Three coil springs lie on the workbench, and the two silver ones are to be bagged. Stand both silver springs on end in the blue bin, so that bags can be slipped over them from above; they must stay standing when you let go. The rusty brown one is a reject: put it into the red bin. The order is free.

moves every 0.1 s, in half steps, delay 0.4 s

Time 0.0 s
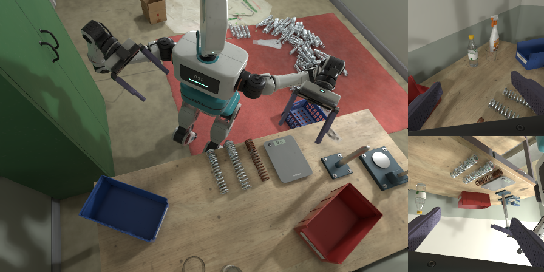C561 R466661388577547457556482581128e393693448 L593664343456541420411494546128e647693441

hold
R500496500 L500496500
R500486500e500486500 L500486500e500486500
R500472500e500472500 L500472500e500470500
R500458500e500458500 L500458500e500458500
R500450500e502450498 L500450500e500450498
R500454500e502456498 L500454500e500454498
R500460500e502460498 L500460500e502462496
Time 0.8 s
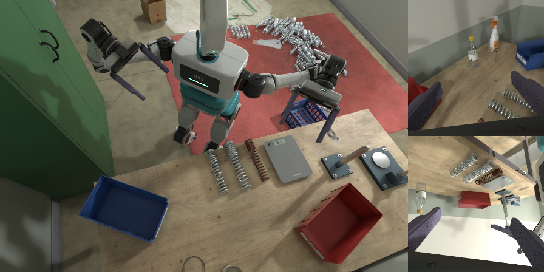C561 R466658388577547457556482581128e393692448 L593661343456541420411494546128e647691440

R500458500e500458500 L500458500e500460498
R500464500e500464502 L500464500e500462502
R500462500e500464500 L500462500e500464500
R500464500e500464500 L500464500e500466498
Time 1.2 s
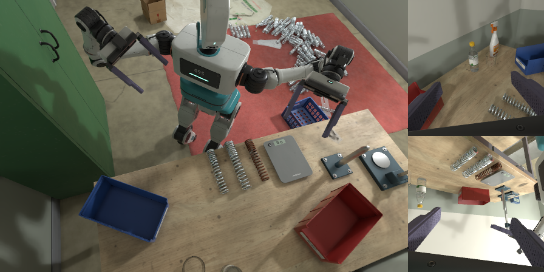C561 R466648388577548457556482581128e393682448 L593651343456541420411493546128e647681440

R500468500e500468500 L500468500e500468500
R500470500e500470500 L500470500e500468500
R500466500e500466500 L500466500e500466500
R500468500e500468500 L500468500e500468502
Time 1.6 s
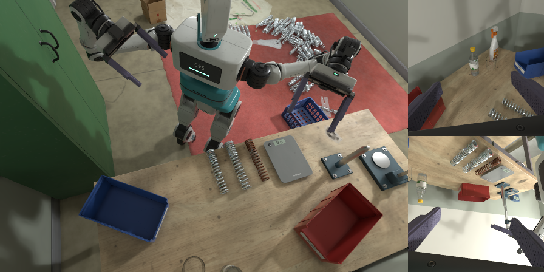C561 R466640388577547457556483581128e393674448 L593643343456541420411494546128e647673440

R500472500e498470504 L500472500e500470504
R500480500e497478506 L500480500e500478504
Le500492502
hold
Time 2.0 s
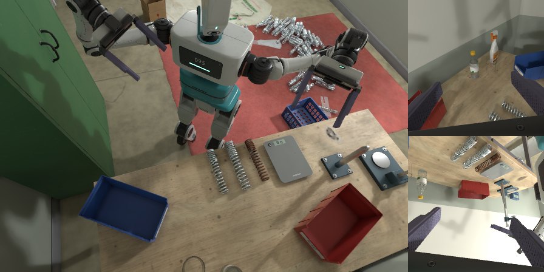C561 R466633388577548457556482581128e393666448 L593635343456541420411494546128e647666440

hold
hold
hold
R515520489500504502460
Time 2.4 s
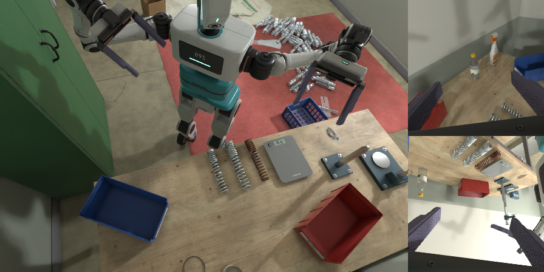C561 R466630388577547457556483581128e393662448 L593632343456541420411494546128e647661441

R534542475502508504460
R547560464503510506460
R555568457503514508460
R558574455503516508475
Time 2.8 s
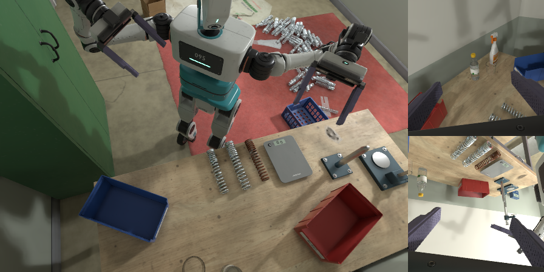C561 R467630388577547457556483581128e393662448 L593632343456541420411494546128e647661440

R560574455503514506500
R558576453503514506500
R558576453503516508500
R560576455501516508500
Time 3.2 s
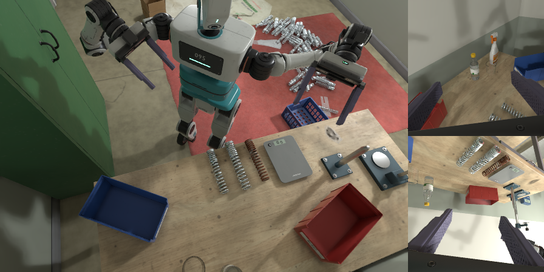C561 R477643379570552451564484575080e394665446 L593632343456541420411494546128e647661440

R560574455501516508500 L500500500
R558576453503516506500
R558576453503516506500
R558576453501516506500
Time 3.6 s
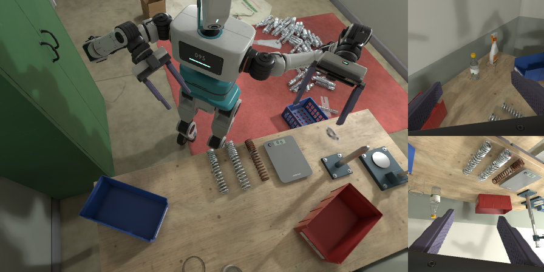C561 R490660369561557445573486567080e398667439 L593632343456541420411494546128e647661440

R558576453501516506500
R556576453501516508500
R556578455501518508500
R554580455501518506500
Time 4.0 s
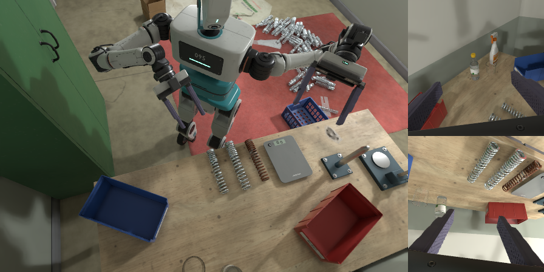C561 R503677359552561440581489558080e406669428 L593632343456541420411494546128e647661440

R553582457501516506500
R547586460501516506500
R543588464501516506500
R534588471501516506500
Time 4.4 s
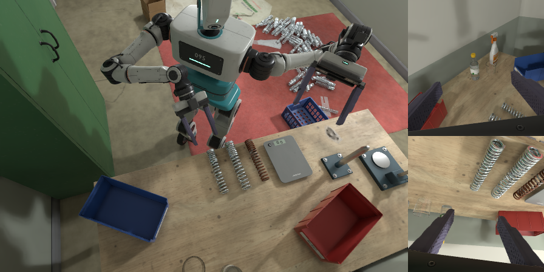C561 R516694349541564435588493548080e419673417 L593632343456541420411494546128e647661440

R524584476499516506500
R517570483498512504500
R513552487500508504500
R505528494
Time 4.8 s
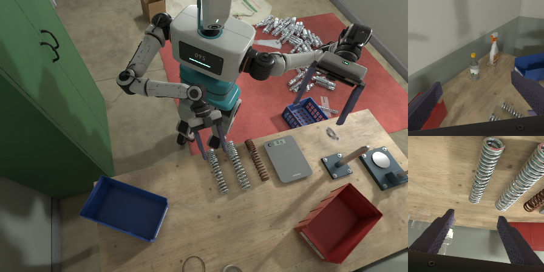C561 R526713340530566431593497537080e434681410 L593632343456541420411494546128e647661440

R502510498500502500500
hold
hold
R500524496
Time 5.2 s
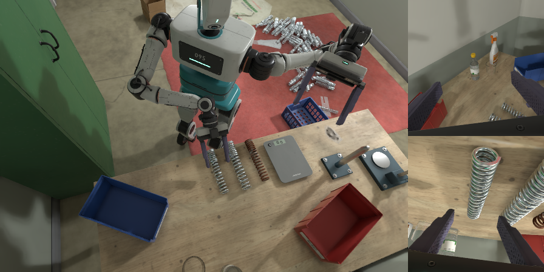C561 R529726337522567429595500530080e443687408 L593632343456541420411494546128e647661440

R499546492
R499554490500498500500e503518506
R501552490
R501540492
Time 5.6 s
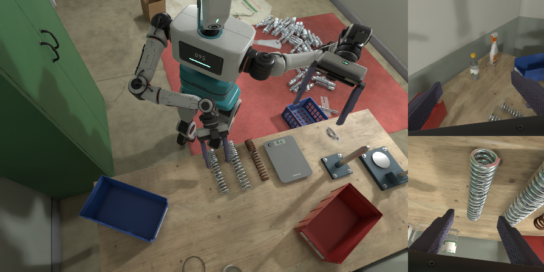C561 R530727336522567429595500530080e444688408 L593632343456541420411494546128e647661440

R504528496
R502514500
hold
hold
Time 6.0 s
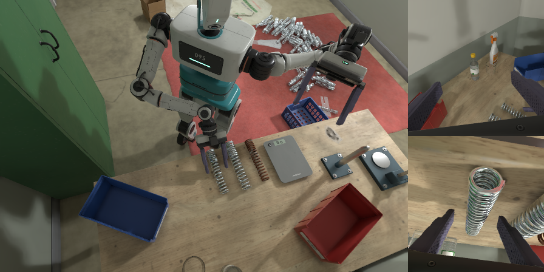C561 R529739334522567429595500530080e444692409 L593632343456541420411494546128e647661440

R500500500500500500460
R500500500500500500460
R500500500500500500460
hold
R500500500500500500460
R500500500500500500460
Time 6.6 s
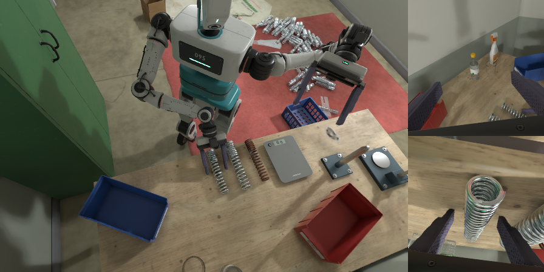C561 R530741334523567429595500531080e445694410 L593632343456541420411494546128e647661440

R500500500500500500460
hold
hold
hold
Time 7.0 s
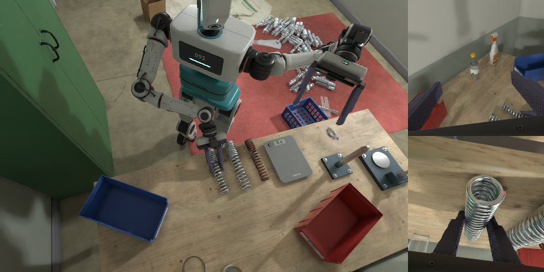C561 R530741334523567429595500530040e445694410 L593632343456541420411494546128e647661440

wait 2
R500478500
R500456498500500502500
R496430496497496510500
R488416497496490518500
R471410488496488526500
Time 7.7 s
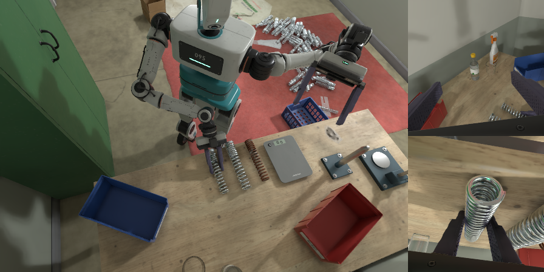C561 R530741334523567429595500530040e445694410 L593632343456541420411494546128e647661440

R454414480497486530500
R444418477495484533500
R438422475495484533500
R435426473497484532500
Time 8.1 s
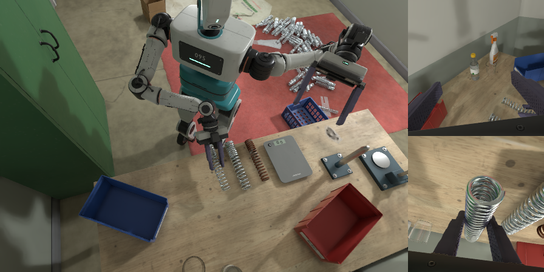C561 R528726333519568430593510535040e445686407 L593632343456541420411493546128e647661440

R431430470499484532500
R427434468499484532500
R425438468499484532500
R421446469499484532500
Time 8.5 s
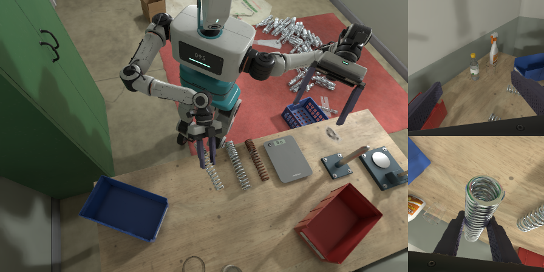C561 R515709329510571430583533545040e440670405 L593632343456541420411494546128e647661440

R417452465501484532500
R415460463503482532500
R413466463503482532500
R409472464503484534500
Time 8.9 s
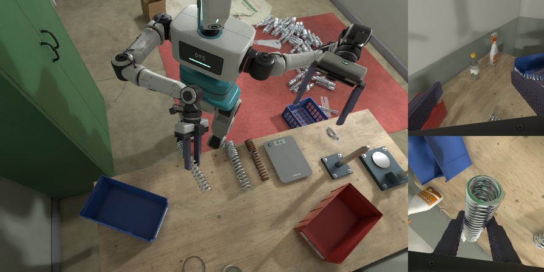C561 R499695322502573431566551555040e435657407 L593632343456541420411494546128e647661440

R408474462503484534500
R408478462505482532500
R406480462505482532500
R406484462507482532500
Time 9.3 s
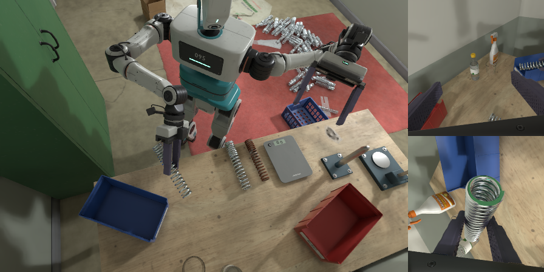C561 R480687314493574433544562565040e431650410 L593632343456541420411494546128e647661440

R408486462507482532500
R410486462507482532500
R408488462507482532500
R413492463509484529500
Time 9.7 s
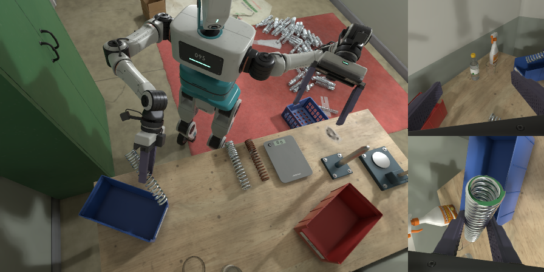C561 R459683306484575436519566572040e430647412 L593632343456541420411494546128e647661440

R419496465508484527500
R433498472508486523500
R450496478506486522500
R475496488511472529500
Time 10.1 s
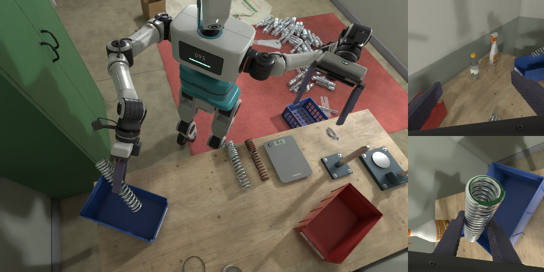C561 R438681298475575438494562578040e433646410 L593632343456541420411494546128e647661440

R494498497518454541500
R502498500525438552500
R502496500527428560500
R502496500527432556500
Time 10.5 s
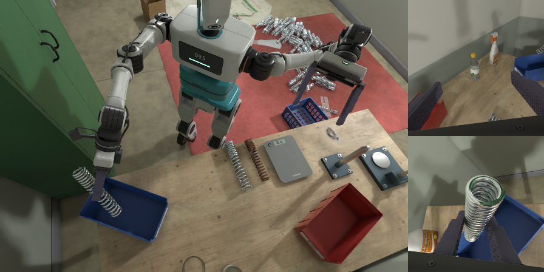C561 R425681293470574440474554580040e443647407 L593632343456541420411494546128e647661440

R500498500522444544500
R502498500512468525500
hold
R500496500500498502500
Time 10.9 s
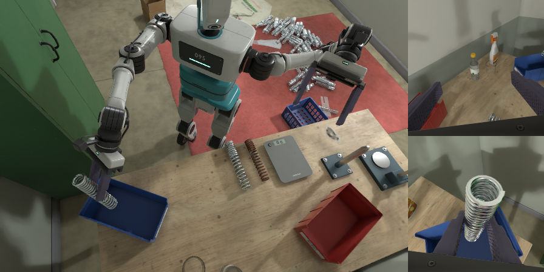C561 R425681292469574440424518562040e445647406 L593632343456541420411494546128e647661440

R500496500
hold
hold
hold
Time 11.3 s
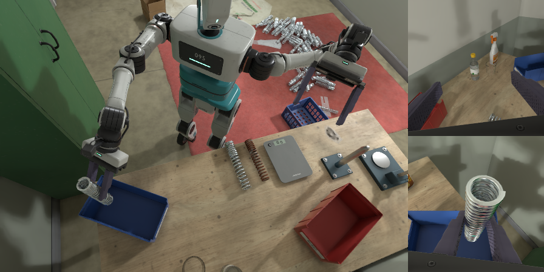C561 R425681292469574440411500546040e445647406 L593632343456541420411494546128e647661440

R502530500
R502562500
R498584500
R498588502
R502588502
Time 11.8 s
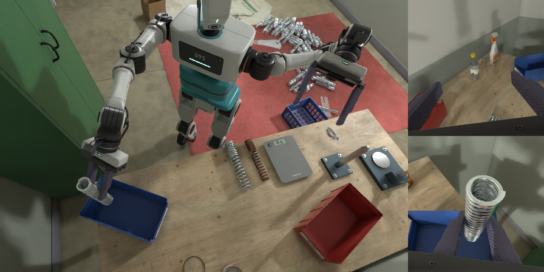C561 R425681292469574440411500546040e445647406 L593632343456541420411494546128e647661440

R502578502
R500564502
R498552502
R500538502
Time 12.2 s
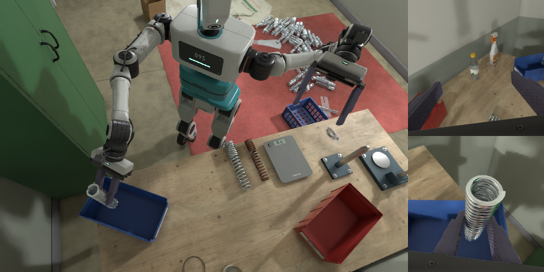C561 R425700292469574440411500546040e438654407 L593632343456541420411494546128e647661440

R502530500
R502522500
R502516502
R500510502
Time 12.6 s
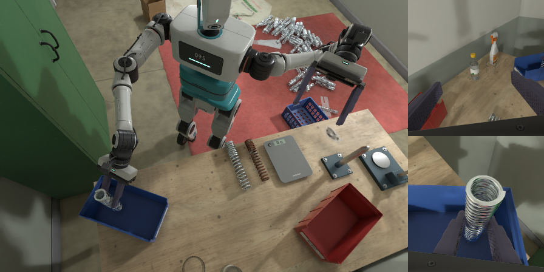C561 R425715292469574441411500546040e436661407 L593632343456541420411494546128e647661440

hold
hold
R500500500500500500500
hold
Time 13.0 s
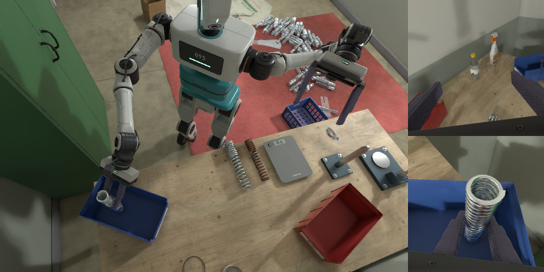C561 R425718292469574440411500546040e436664407 L594632343456541420411493546128e647661440

hold
hold
R500498500
hold
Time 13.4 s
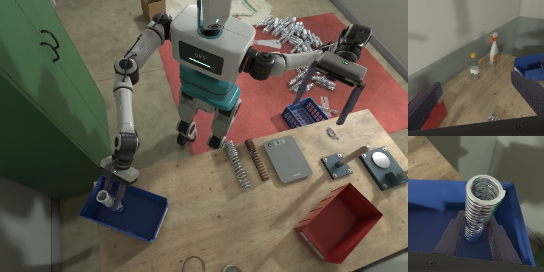C561 R425718292469574440411500546040e435664407 L593632343456541420411494546128e647661440

hold
hold
R500500500500500500540
hold
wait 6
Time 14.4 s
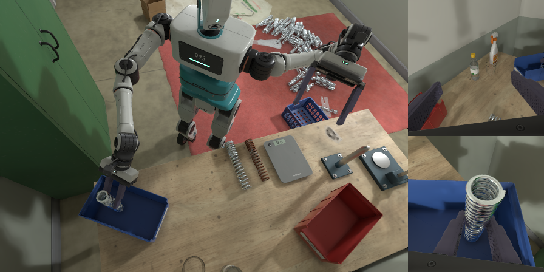C561 R425718292469574440411500546040e436663407 L593632343456541420411494546128e647661440

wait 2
R507482515502500500500 L494530501510496501460
R515462531 L486562501522494500460
R518436543 L482580504530490499460
R518422551 L482590504534488499500
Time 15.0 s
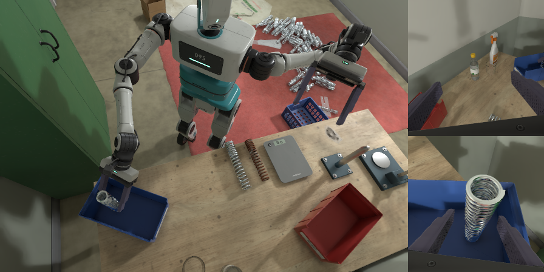C561 R425718292469574440411500546080e436663407 L593632343456541420411494546128e647661440

R507420564500502500500 L482596504536488499460e503486484
R488430575500506500500 L482596504534486497475e506492475
R467446583500508500500 L480594504534486497500
R453458588500508500500 L480594506534484497500
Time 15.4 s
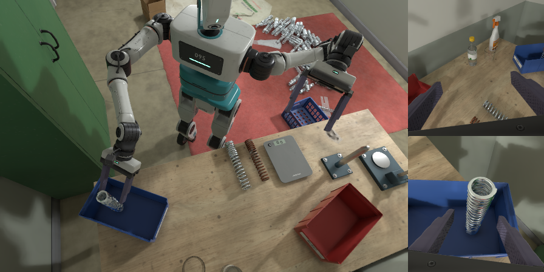C561 R428707299469574440411500546080e429657410 L590646344460554426409486539116e646659443

R446466591500508502500 L481592508534484495500
R444470591500508502500 L482592506532482495500
R442472591500508502500 L484592505532482495500
R440472592500508500500 L483592508532482493500
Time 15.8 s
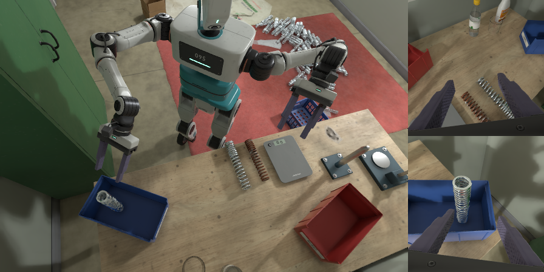C561 R425693316466573441413500549080e416647421 L586667344468573439405479524080e646655440

R437472590500508500500 L483592508532482493500e498472426
R439472590500508502500 L484590505530480493500e497484416
R439474590500508502500 L488590505529480491500e492490408
R439474590500508502500 L491590507527480490500e488498407
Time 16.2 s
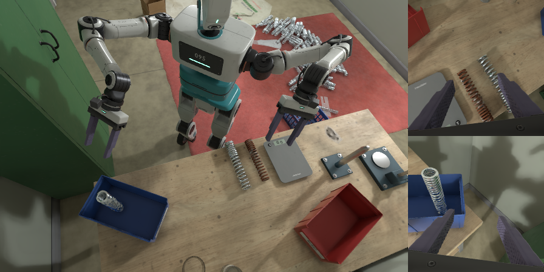C561 R413687336462571441416499554080e402643438 L583687346479587455402480506080e646645433

R438474592498510502500 L493588509527480490500e488516409
R440474592498510502500 L495584508525480490500
R439472590500508502500 L496572504521482490500
R439472590500508502500 L498554504515488491500
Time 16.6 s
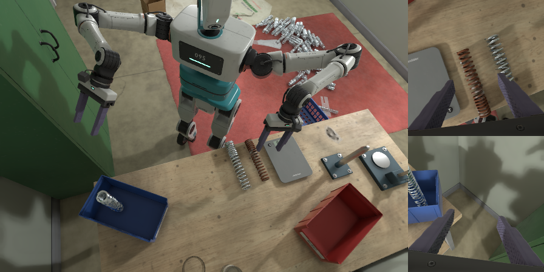C561 R400680355458570443419499559080e393643457 L580708347490596474402487487080e644640415

R438474592498508502500 L500528504508494495500
R440474592498508500500 L500508502
R440476592498508502500
R439480590498508502500
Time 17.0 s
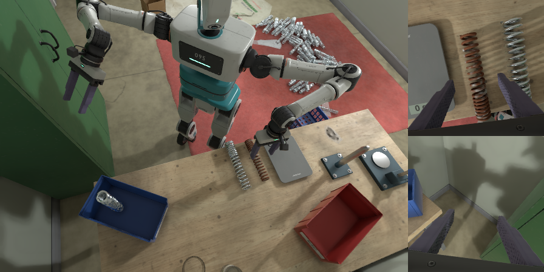C561 R387674375453569444423499564080e389646477 L579725349500600492404498472080e642647396

R439486590498508502500
R439494590498510502500
R445512583498508502500
R452528572498506502500
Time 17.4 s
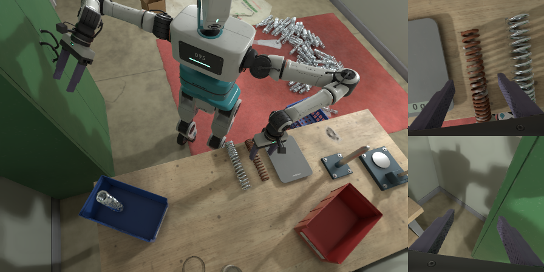C561 R374669395449567445426500568080e389653496 L579727349502600493404500471080e641651393

R463534555500506502500
R473530538500506500500e521532534
R486520519 L500500498
hold
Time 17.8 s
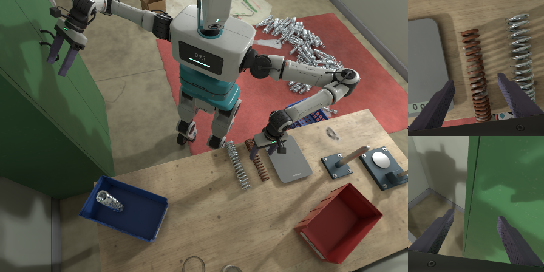C561 R362670414446565447430500571080e394663513 L579727349502600493404500471080e641651393

hold
hold
R500500500 L498526500
L496552502500498500500
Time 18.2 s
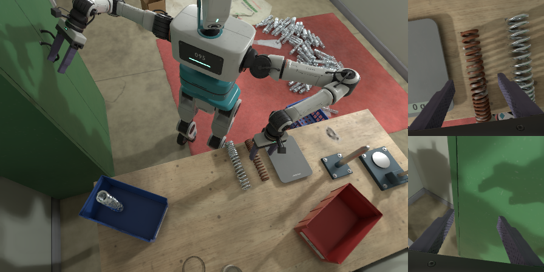C561 R357675422444564448432500573080e399670521 L578727349502600493404500471080e641650393

L498560504
L498554502
L498544502
L500530502
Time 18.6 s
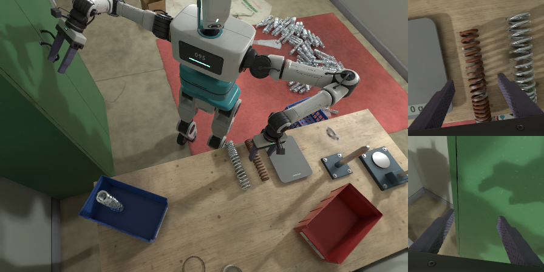C561 R357675422444565448432500574080e399669521 L578731349502600493404500471080e641651392

L500514502
hold
L500500500
L500500498500500500460
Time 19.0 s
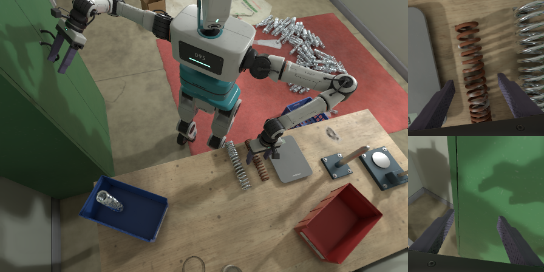C561 R357675421444565448432500574080e399669521 L578742350502600493405500470080e640654389

L500500500500500500460
L500500500500500500460
hold
L500500500500500500460
L500500500500500500460
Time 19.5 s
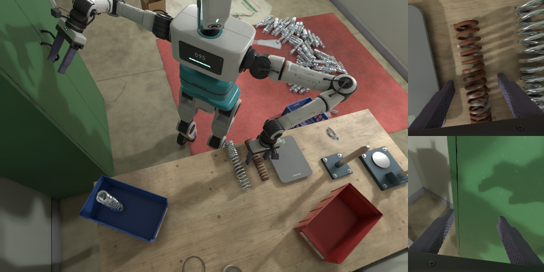C561 R357675421444565448432500574080e399669521 L578743350502600493405500470080e640655389

L500500500500500500490
L500500500500500500460
hold
hold
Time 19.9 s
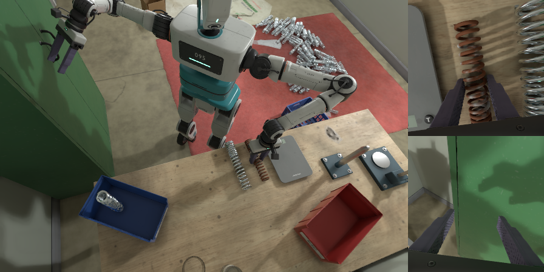C561 R357675421444565448432500574080e399669521 L578743350502600493405500470040e640655389

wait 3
L500480500
L502456498500502500500
L505432494498510498500
L511416487496518498500
L528414472494524499500
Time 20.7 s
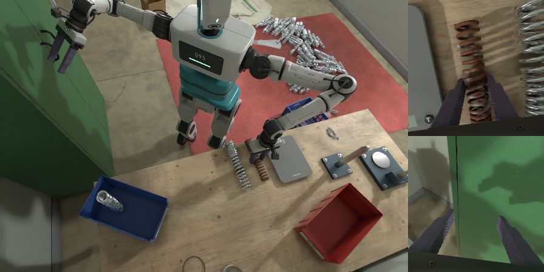C561 R357675421444565448432500574080e399669521 L578743350502600493405500470040e640655389

L544420454492528499500
L557428443492532497500
L563436436492532497500
L566446432490530497500
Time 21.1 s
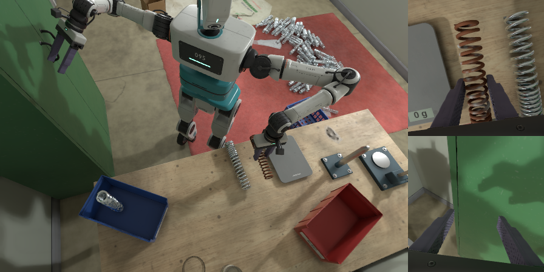C561 R357675421444565448432500574080e399669521 L580727348502600491402500480040e641650393

L568454430490530495500
L570460430489532493500e502512498
L572464428491532493500
L574472425491530493500
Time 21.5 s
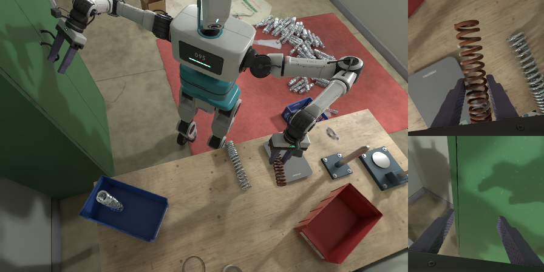C561 R357675421444565448432500574080e399670521 L592713335500599485400500503040e642643400

L574476425489530493500
L574480423489532493500
L576482423489532491500
L576484423489530489500
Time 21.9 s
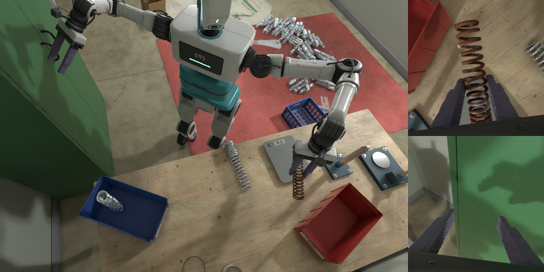C561 R358675421444565448432500574080e399670521 L608705319499598479404505526040e642645400

L576484423487528489500
L572488430489526491500e470596426
L565494436491524491500e453586420
L557496435493524491500
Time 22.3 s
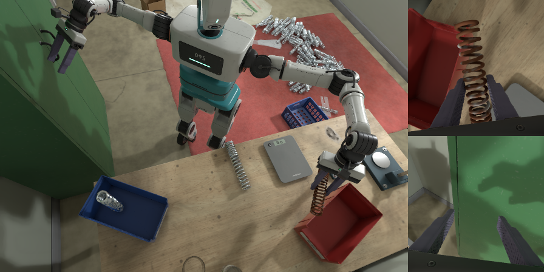C561 R358675421444565448432500574080e399670521 L624701302498596472413512548040e641651393

L559492435491522489500
L553494441491520489500
L546494450491518491500
L531492463493512493500
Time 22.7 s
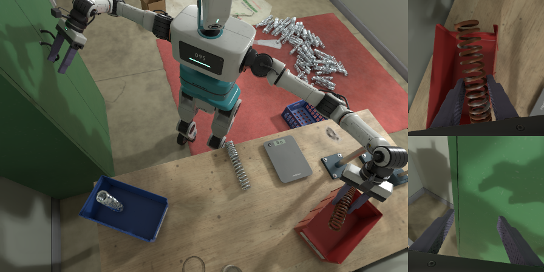C561 R358675421444565448432500574080e399670521 L639699287497594466425520563040e634668378

L515492483
L505492494497500494500
hold
hold
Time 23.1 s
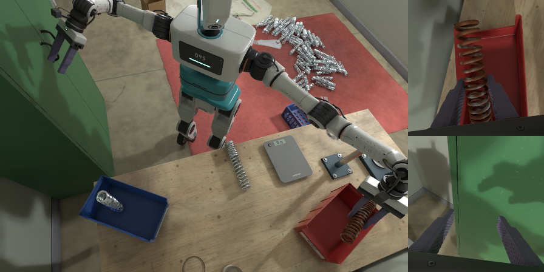C561 R358675421444565448432500574080e399670521 L649699275495593463437526573040e621664364

hold
hold
L498492500
hold
hold
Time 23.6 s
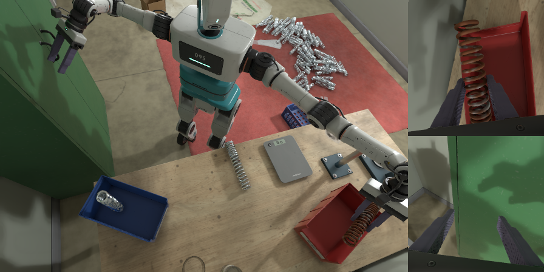C561 R358675421444565448432500574080e399670521 L651699274498592462438529573040e619661363

hold
L502530502
L502562504
L504582504
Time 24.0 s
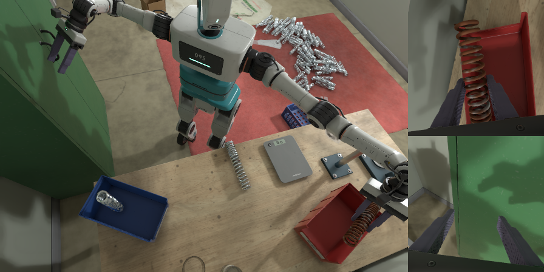C561 R358675421444565448432500574080e399670521 L650698274498592462438529573040e619661363

L500588502
L498586502
L500578504
L500564504
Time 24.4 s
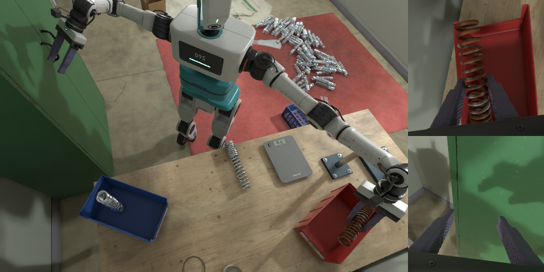C561 R358675421444565448432500574080e399670521 L651708274498592461438529573040e621667365

L500550502
L500536500
L500528500
L500522502
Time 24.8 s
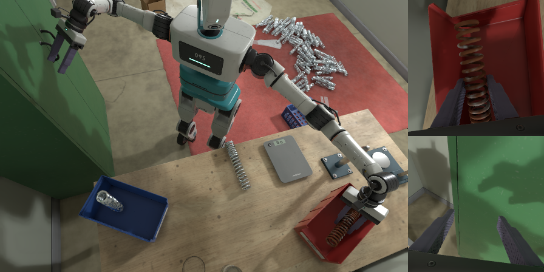C561 R358675421444565448432500574080e399670521 L651726274498592461438529573040e625676369

L500516502
hold
hold
L500496500
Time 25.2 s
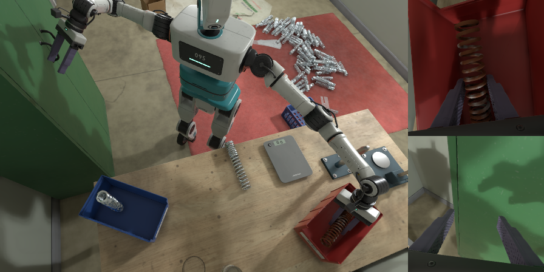C561 R358675421444565448432500574080e399670521 L651735274498592461438529573040e626679370

hold
L500500500500500500522
hold
hold
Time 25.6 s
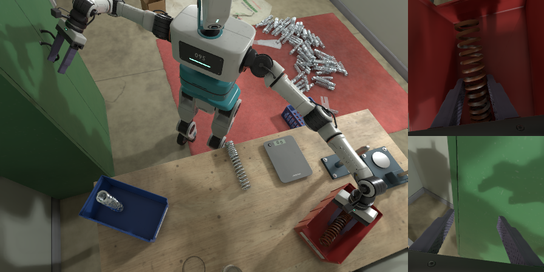C561 R358675421444565448432500574080e399670521 L651737274498592461438529573040e626680371

hold
hold
hold
hold
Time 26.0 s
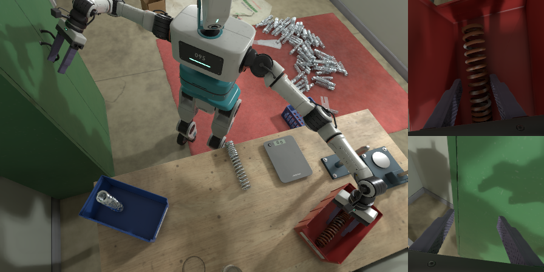C561 R357675421444565448432500574080e399670521 L651736274498592461438529573061e625680370

hold
hold
L500502500
hold
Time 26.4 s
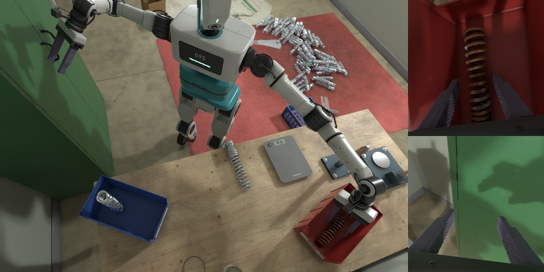C561 R357675421444565448432500574080e399670521 L651737274498592461438529573062e626680370

L500502500
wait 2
L500474502
L501444506
L501416508
L499404510
R500500500 L501396510
L497398512500500502526
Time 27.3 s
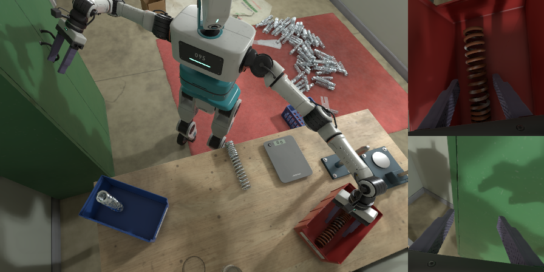C561 R358675421444565448432500574080e399670521 L651735274498592462438529573062e626679371

L482410522502492504500e500480500
L463426533503482506500e518494519
L444452545503476506500e545488552
L426480553503474508500e561464581
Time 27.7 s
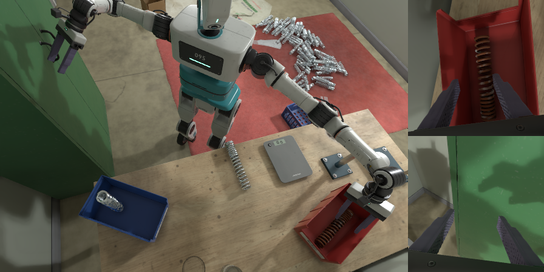C561 R357675422444565448432500574080e399670521 L651715276498592461438529573062e627672370

L413500558503474510500
L407510560503476512500
L405514560503476512500
L407516562503474512500
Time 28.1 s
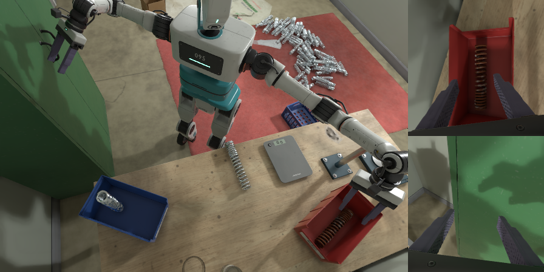C561 R357675421444565448432500574080e399670521 L644698283500592462429527565076e632669375

L409518562503472512500
L409518560503474512500
L409516558505474510500
L409516558505474510500
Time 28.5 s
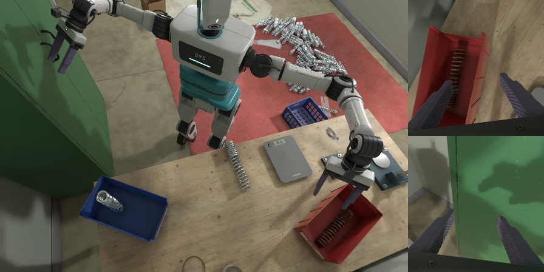C561 R357675422444565448432500574080e399670521 L625699296502593463416522550088e641654392

L409518558503474510500
L411516560501472510500
L411516560503472510500
L411518558503474508500
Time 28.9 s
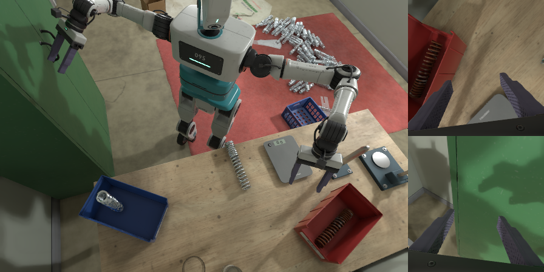C561 R358675422444565448432500574080e399670521 L606702309504594465407516532088e642649396

L411522558503474508500
L413524558503472508500e453604416
L416530555503472508500e439588421
L418536551501474506500e436560429
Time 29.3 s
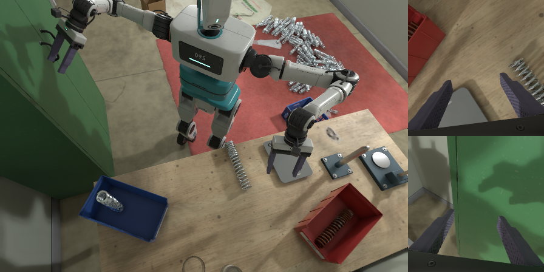C561 R357675422444565448432500574080e399670521 L587705323505594466401510512088e641653392

L430550546501474506500e447532448
L443558539501476506500e463516465
L458556530503482506500e474508478
L470544521502486504500e483506483
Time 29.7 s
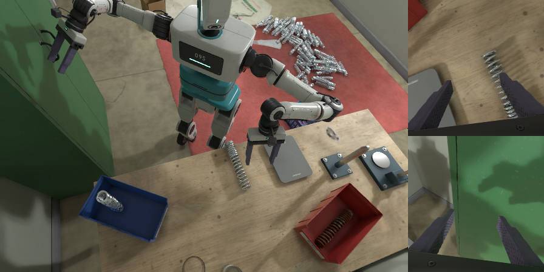C561 R358675422444565448432500574080e399670521 L568710335507595468400504491088e631673375

L485524511500492502500e487502491
L494508504500498502500
hold
hold
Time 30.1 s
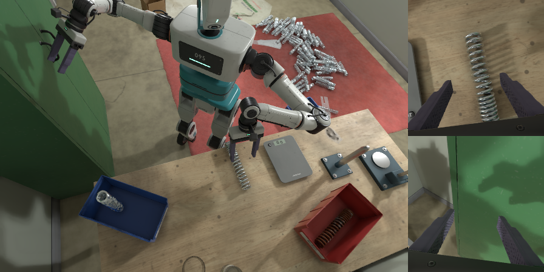C561 R357675422444565448432500574080e399670521 L556722344509595470403501474088e622678366

L498530496
L497558494500498500500
L499568494
L500562496
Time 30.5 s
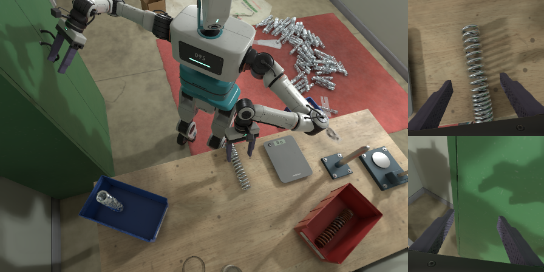C561 R358675422444565448432500574080e399670521 L554725346509595470404500471088e620679365

L502548498
L502532498
L500516498
hold
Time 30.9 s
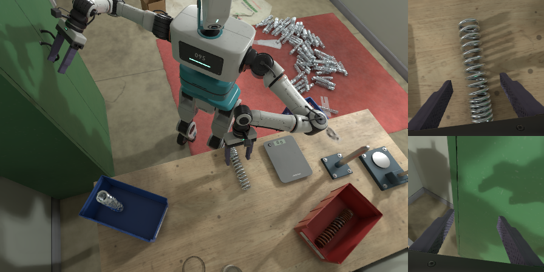C561 R358675422444565448432500574080e399670521 L553735344510595471405500470088e621682367

hold
L500500502500500500460
L500500500500500500460
L500500500500500500460
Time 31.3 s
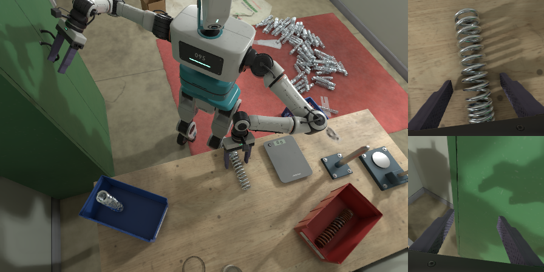C561 R358675422444565448432500574080e399670521 L554743344509595470405500470088e622684368

L500500500500500500460
L500500500500500500460
L500500500500500500460
L500500500500500500490
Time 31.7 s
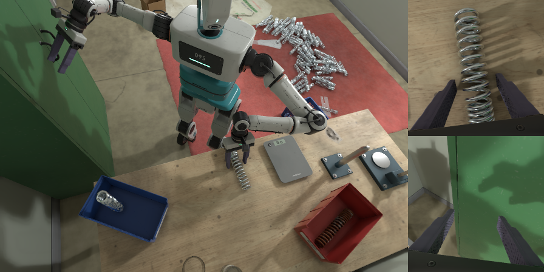C561 R357675422444565448432500574080e399670521 L554743344509595470405500470063e622684368

L500500500500500500490
L500500500500500500490
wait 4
L500480500
L498456500500500502500
L494430495497494510500
L485414493498488520500
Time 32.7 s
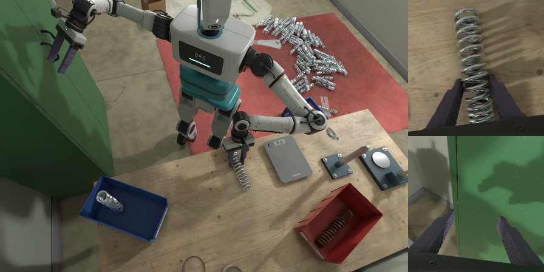C561 R357675422444565448432500574080e399670521 L554743344509595470405500470048e622684368

L473412486498482526500
L462420477499480530500
L453426470499480532500
L449428468501480532500
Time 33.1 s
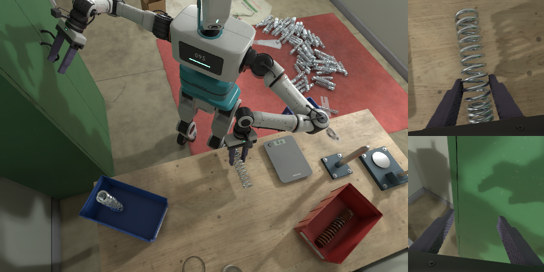C561 R357675421444565448432500574080e399670521 L552732344505596471406495467048e623681368

L445430469503480530500
L443430467503480532500e476494478
L443434465505480532500
L441436465507480532500
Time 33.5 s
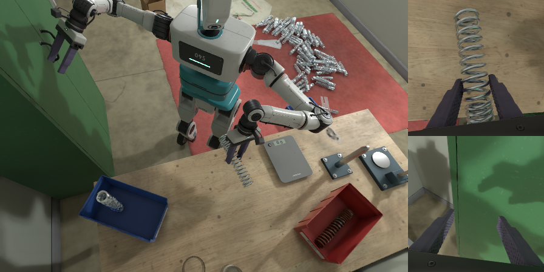C561 R358675421444565448432500574080e399670521 L544716339487595471415474453048e623677367

L437440463507482532500
L434446461507482532500
L434450459509482531500
L432452458511482531500
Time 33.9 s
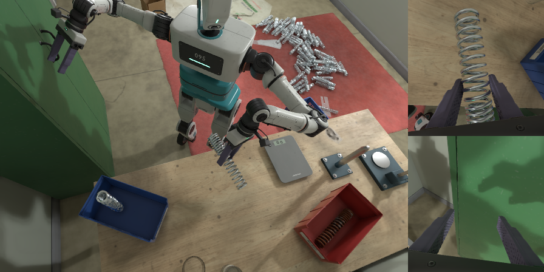C561 R358675422444565448432500574080e399670521 L531702331470591473432459439048e617676362

L430458456513482531500
L428464456515484531500
L426468456515484531500
L426470454515484531500
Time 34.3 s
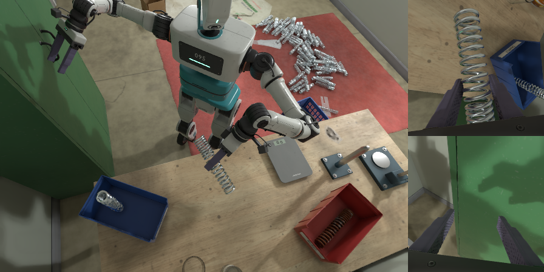C561 R358675421444565448432500574080e399670521 L517691323453584475452451427048e609677357

L426472454515486531500
L426474454517488531500
L426478454519488531500
L426478452519488531500
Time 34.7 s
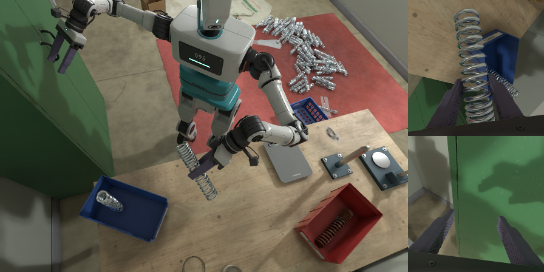C561 R358675421444565448432500574080e399670521 L500684313438575478473453416048e598679352

L426478454521488530500
L426478454521490530500
L426482454522490528500
L428484454522492528500
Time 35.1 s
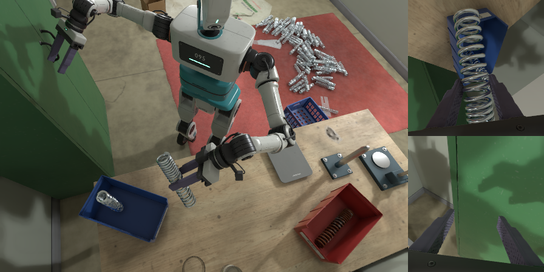C561 R357675421444565448432500574080e399670521 L484680303424562482491462408048e586682350

L428484454522494528500
L430486456522494528500
L439488463520494524500
L451490472516496519500
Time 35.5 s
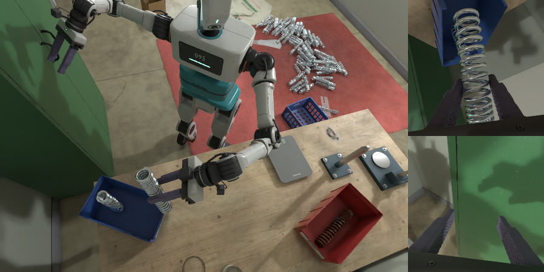C561 R357675421444565448432500574080e399670521 L467677292413548486504479402048e572683348

L475490484
hold
hold
L500494502500500502500
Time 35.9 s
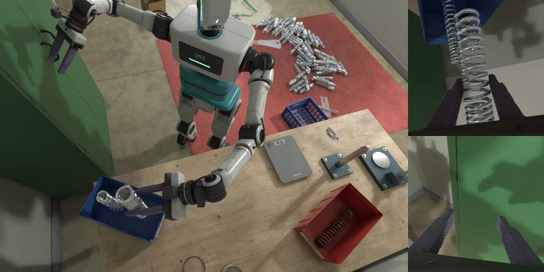C561 R357675421444565448432500574080e399670521 L453676284406533490510498401048e556680349

hold
hold
hold
hold
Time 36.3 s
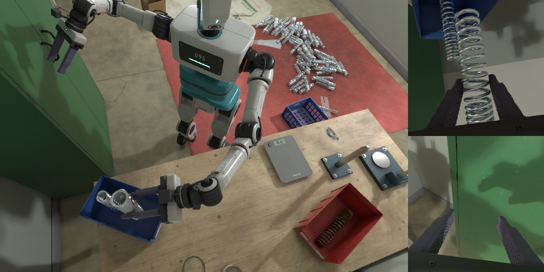C561 R358675421444565448432500574080e399670521 L451675282406532490511500401048e552677349

L502494502
L502492504
hold
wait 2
L500528500
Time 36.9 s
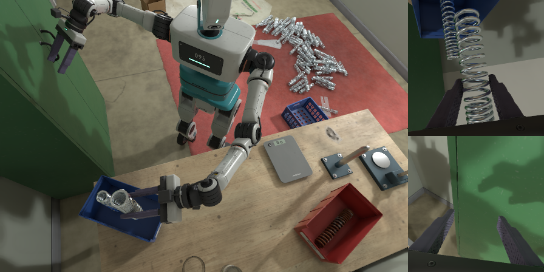C561 R357675421444565448432500574080e399670521 L450675282406531490510500401048e552677349

L500562500
L502586500
L502586500
L500586502
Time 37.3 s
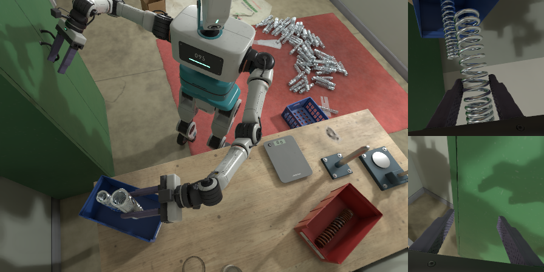C561 R357675421444565448432500574080e399670521 L450675282405531490510500401048e552677349

L500580502
L500568502
L500552502
L500538502
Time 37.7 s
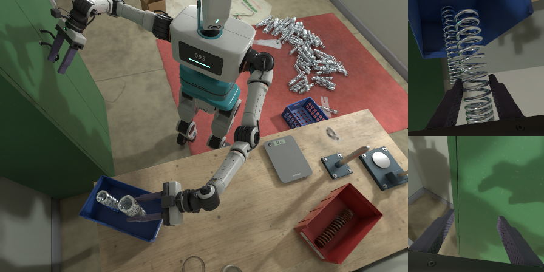C561 R357675421444565448432500574080e399670521 L451694282405531490510500401048e554686351

L502528500
L502522500
L500514502
L500506502
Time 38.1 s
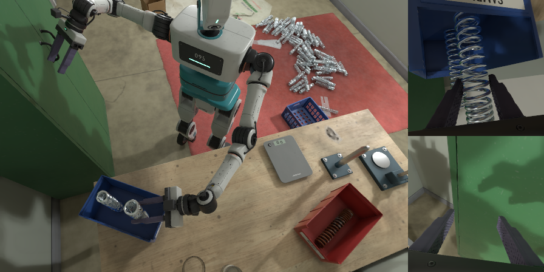C561 R357675421444565448432500574080e399670521 L450709283405531490510500401048e553692354

L500502502
hold
hold
L500498500
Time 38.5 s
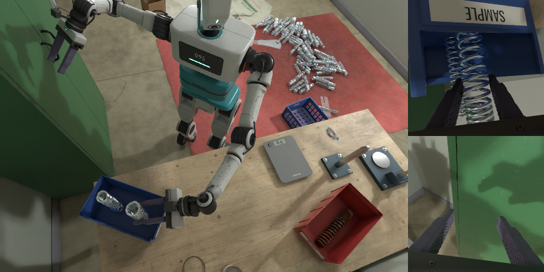C561 R357675421444565448432500574080e399670521 L451713282405531490511500401048e552694354

hold
hold
hold
L500500500500500500540
hold
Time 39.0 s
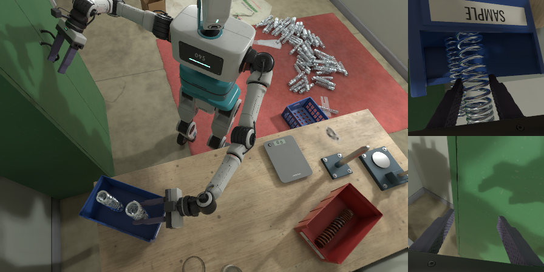C561 R357675422444565448432500574080e399670521 L451713282405531490510500401048e552693354

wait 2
L502502500
hold
L510496501
L530484503
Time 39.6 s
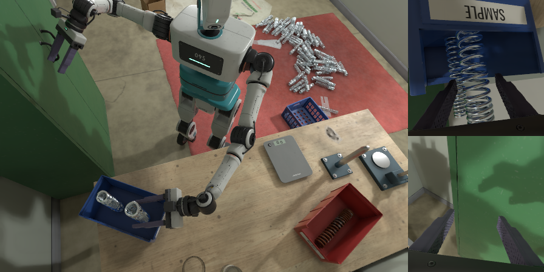C561 R357675422444565448432500574080e399670521 L450713282405531490510500401081e551693354

L553470507
L573456510
L584446515
L583440527
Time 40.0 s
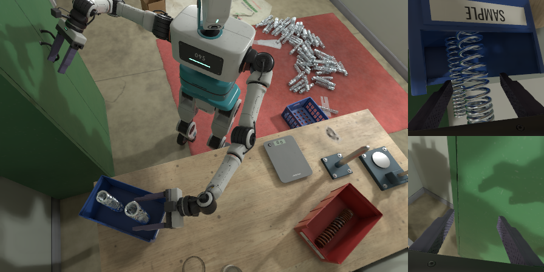C561 R357675422444565448432500574080e399670521 L451712282405531490510500401088e553694354

L574438542
L563436555
L553440560
L543448557
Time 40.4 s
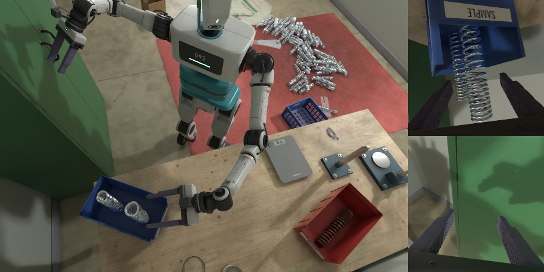C561 R357675422444565448432500574080e399670521 L466704284406531490511500401088e568698354

L532460543e535502511
L516480521e512502505
L502494504
hold
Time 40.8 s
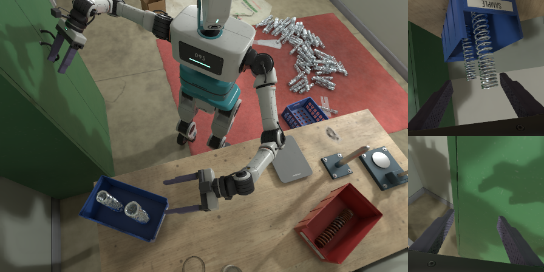C561 R357675422444565448432500574080e399670521 L480690295406532489511500401088e586699356

hold
hold
hold
hold
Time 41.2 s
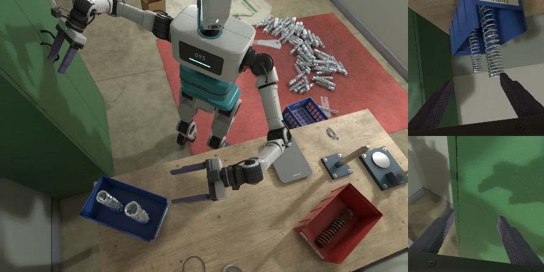C561 R358675422444565448432500574080e399670521 L485685300406531490511500401088e591699357

L498502498
hold
hold
hold
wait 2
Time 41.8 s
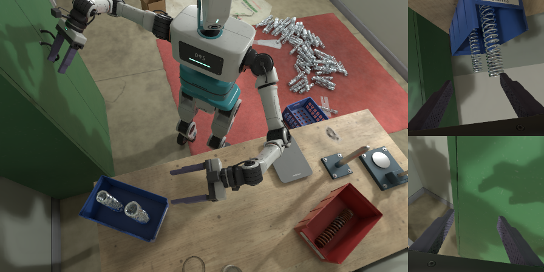C561 R358675422444565448432500574080e399670521 L484685300406531490510500401088e591699357

hold
hold
hold
hold
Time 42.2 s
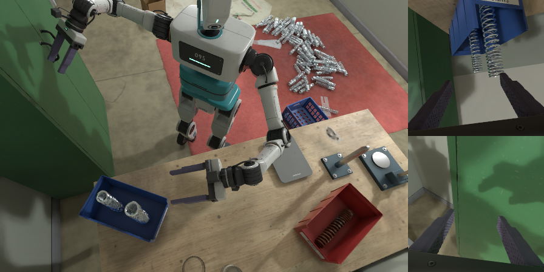C561 R357675422444565448432500574080e399670521 L484685300406531490510500401088e591699357

hold
hold
hold
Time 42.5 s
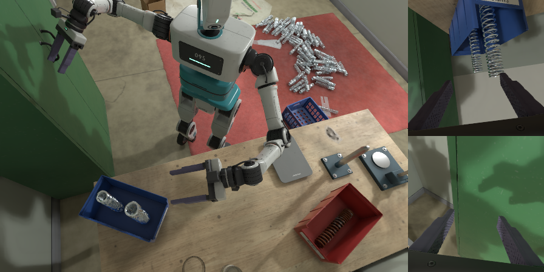C561 R357675422444565448432500574080e399670521 L484685300406531490510500401088e591699357

hold
hold
hold
hold
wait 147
done
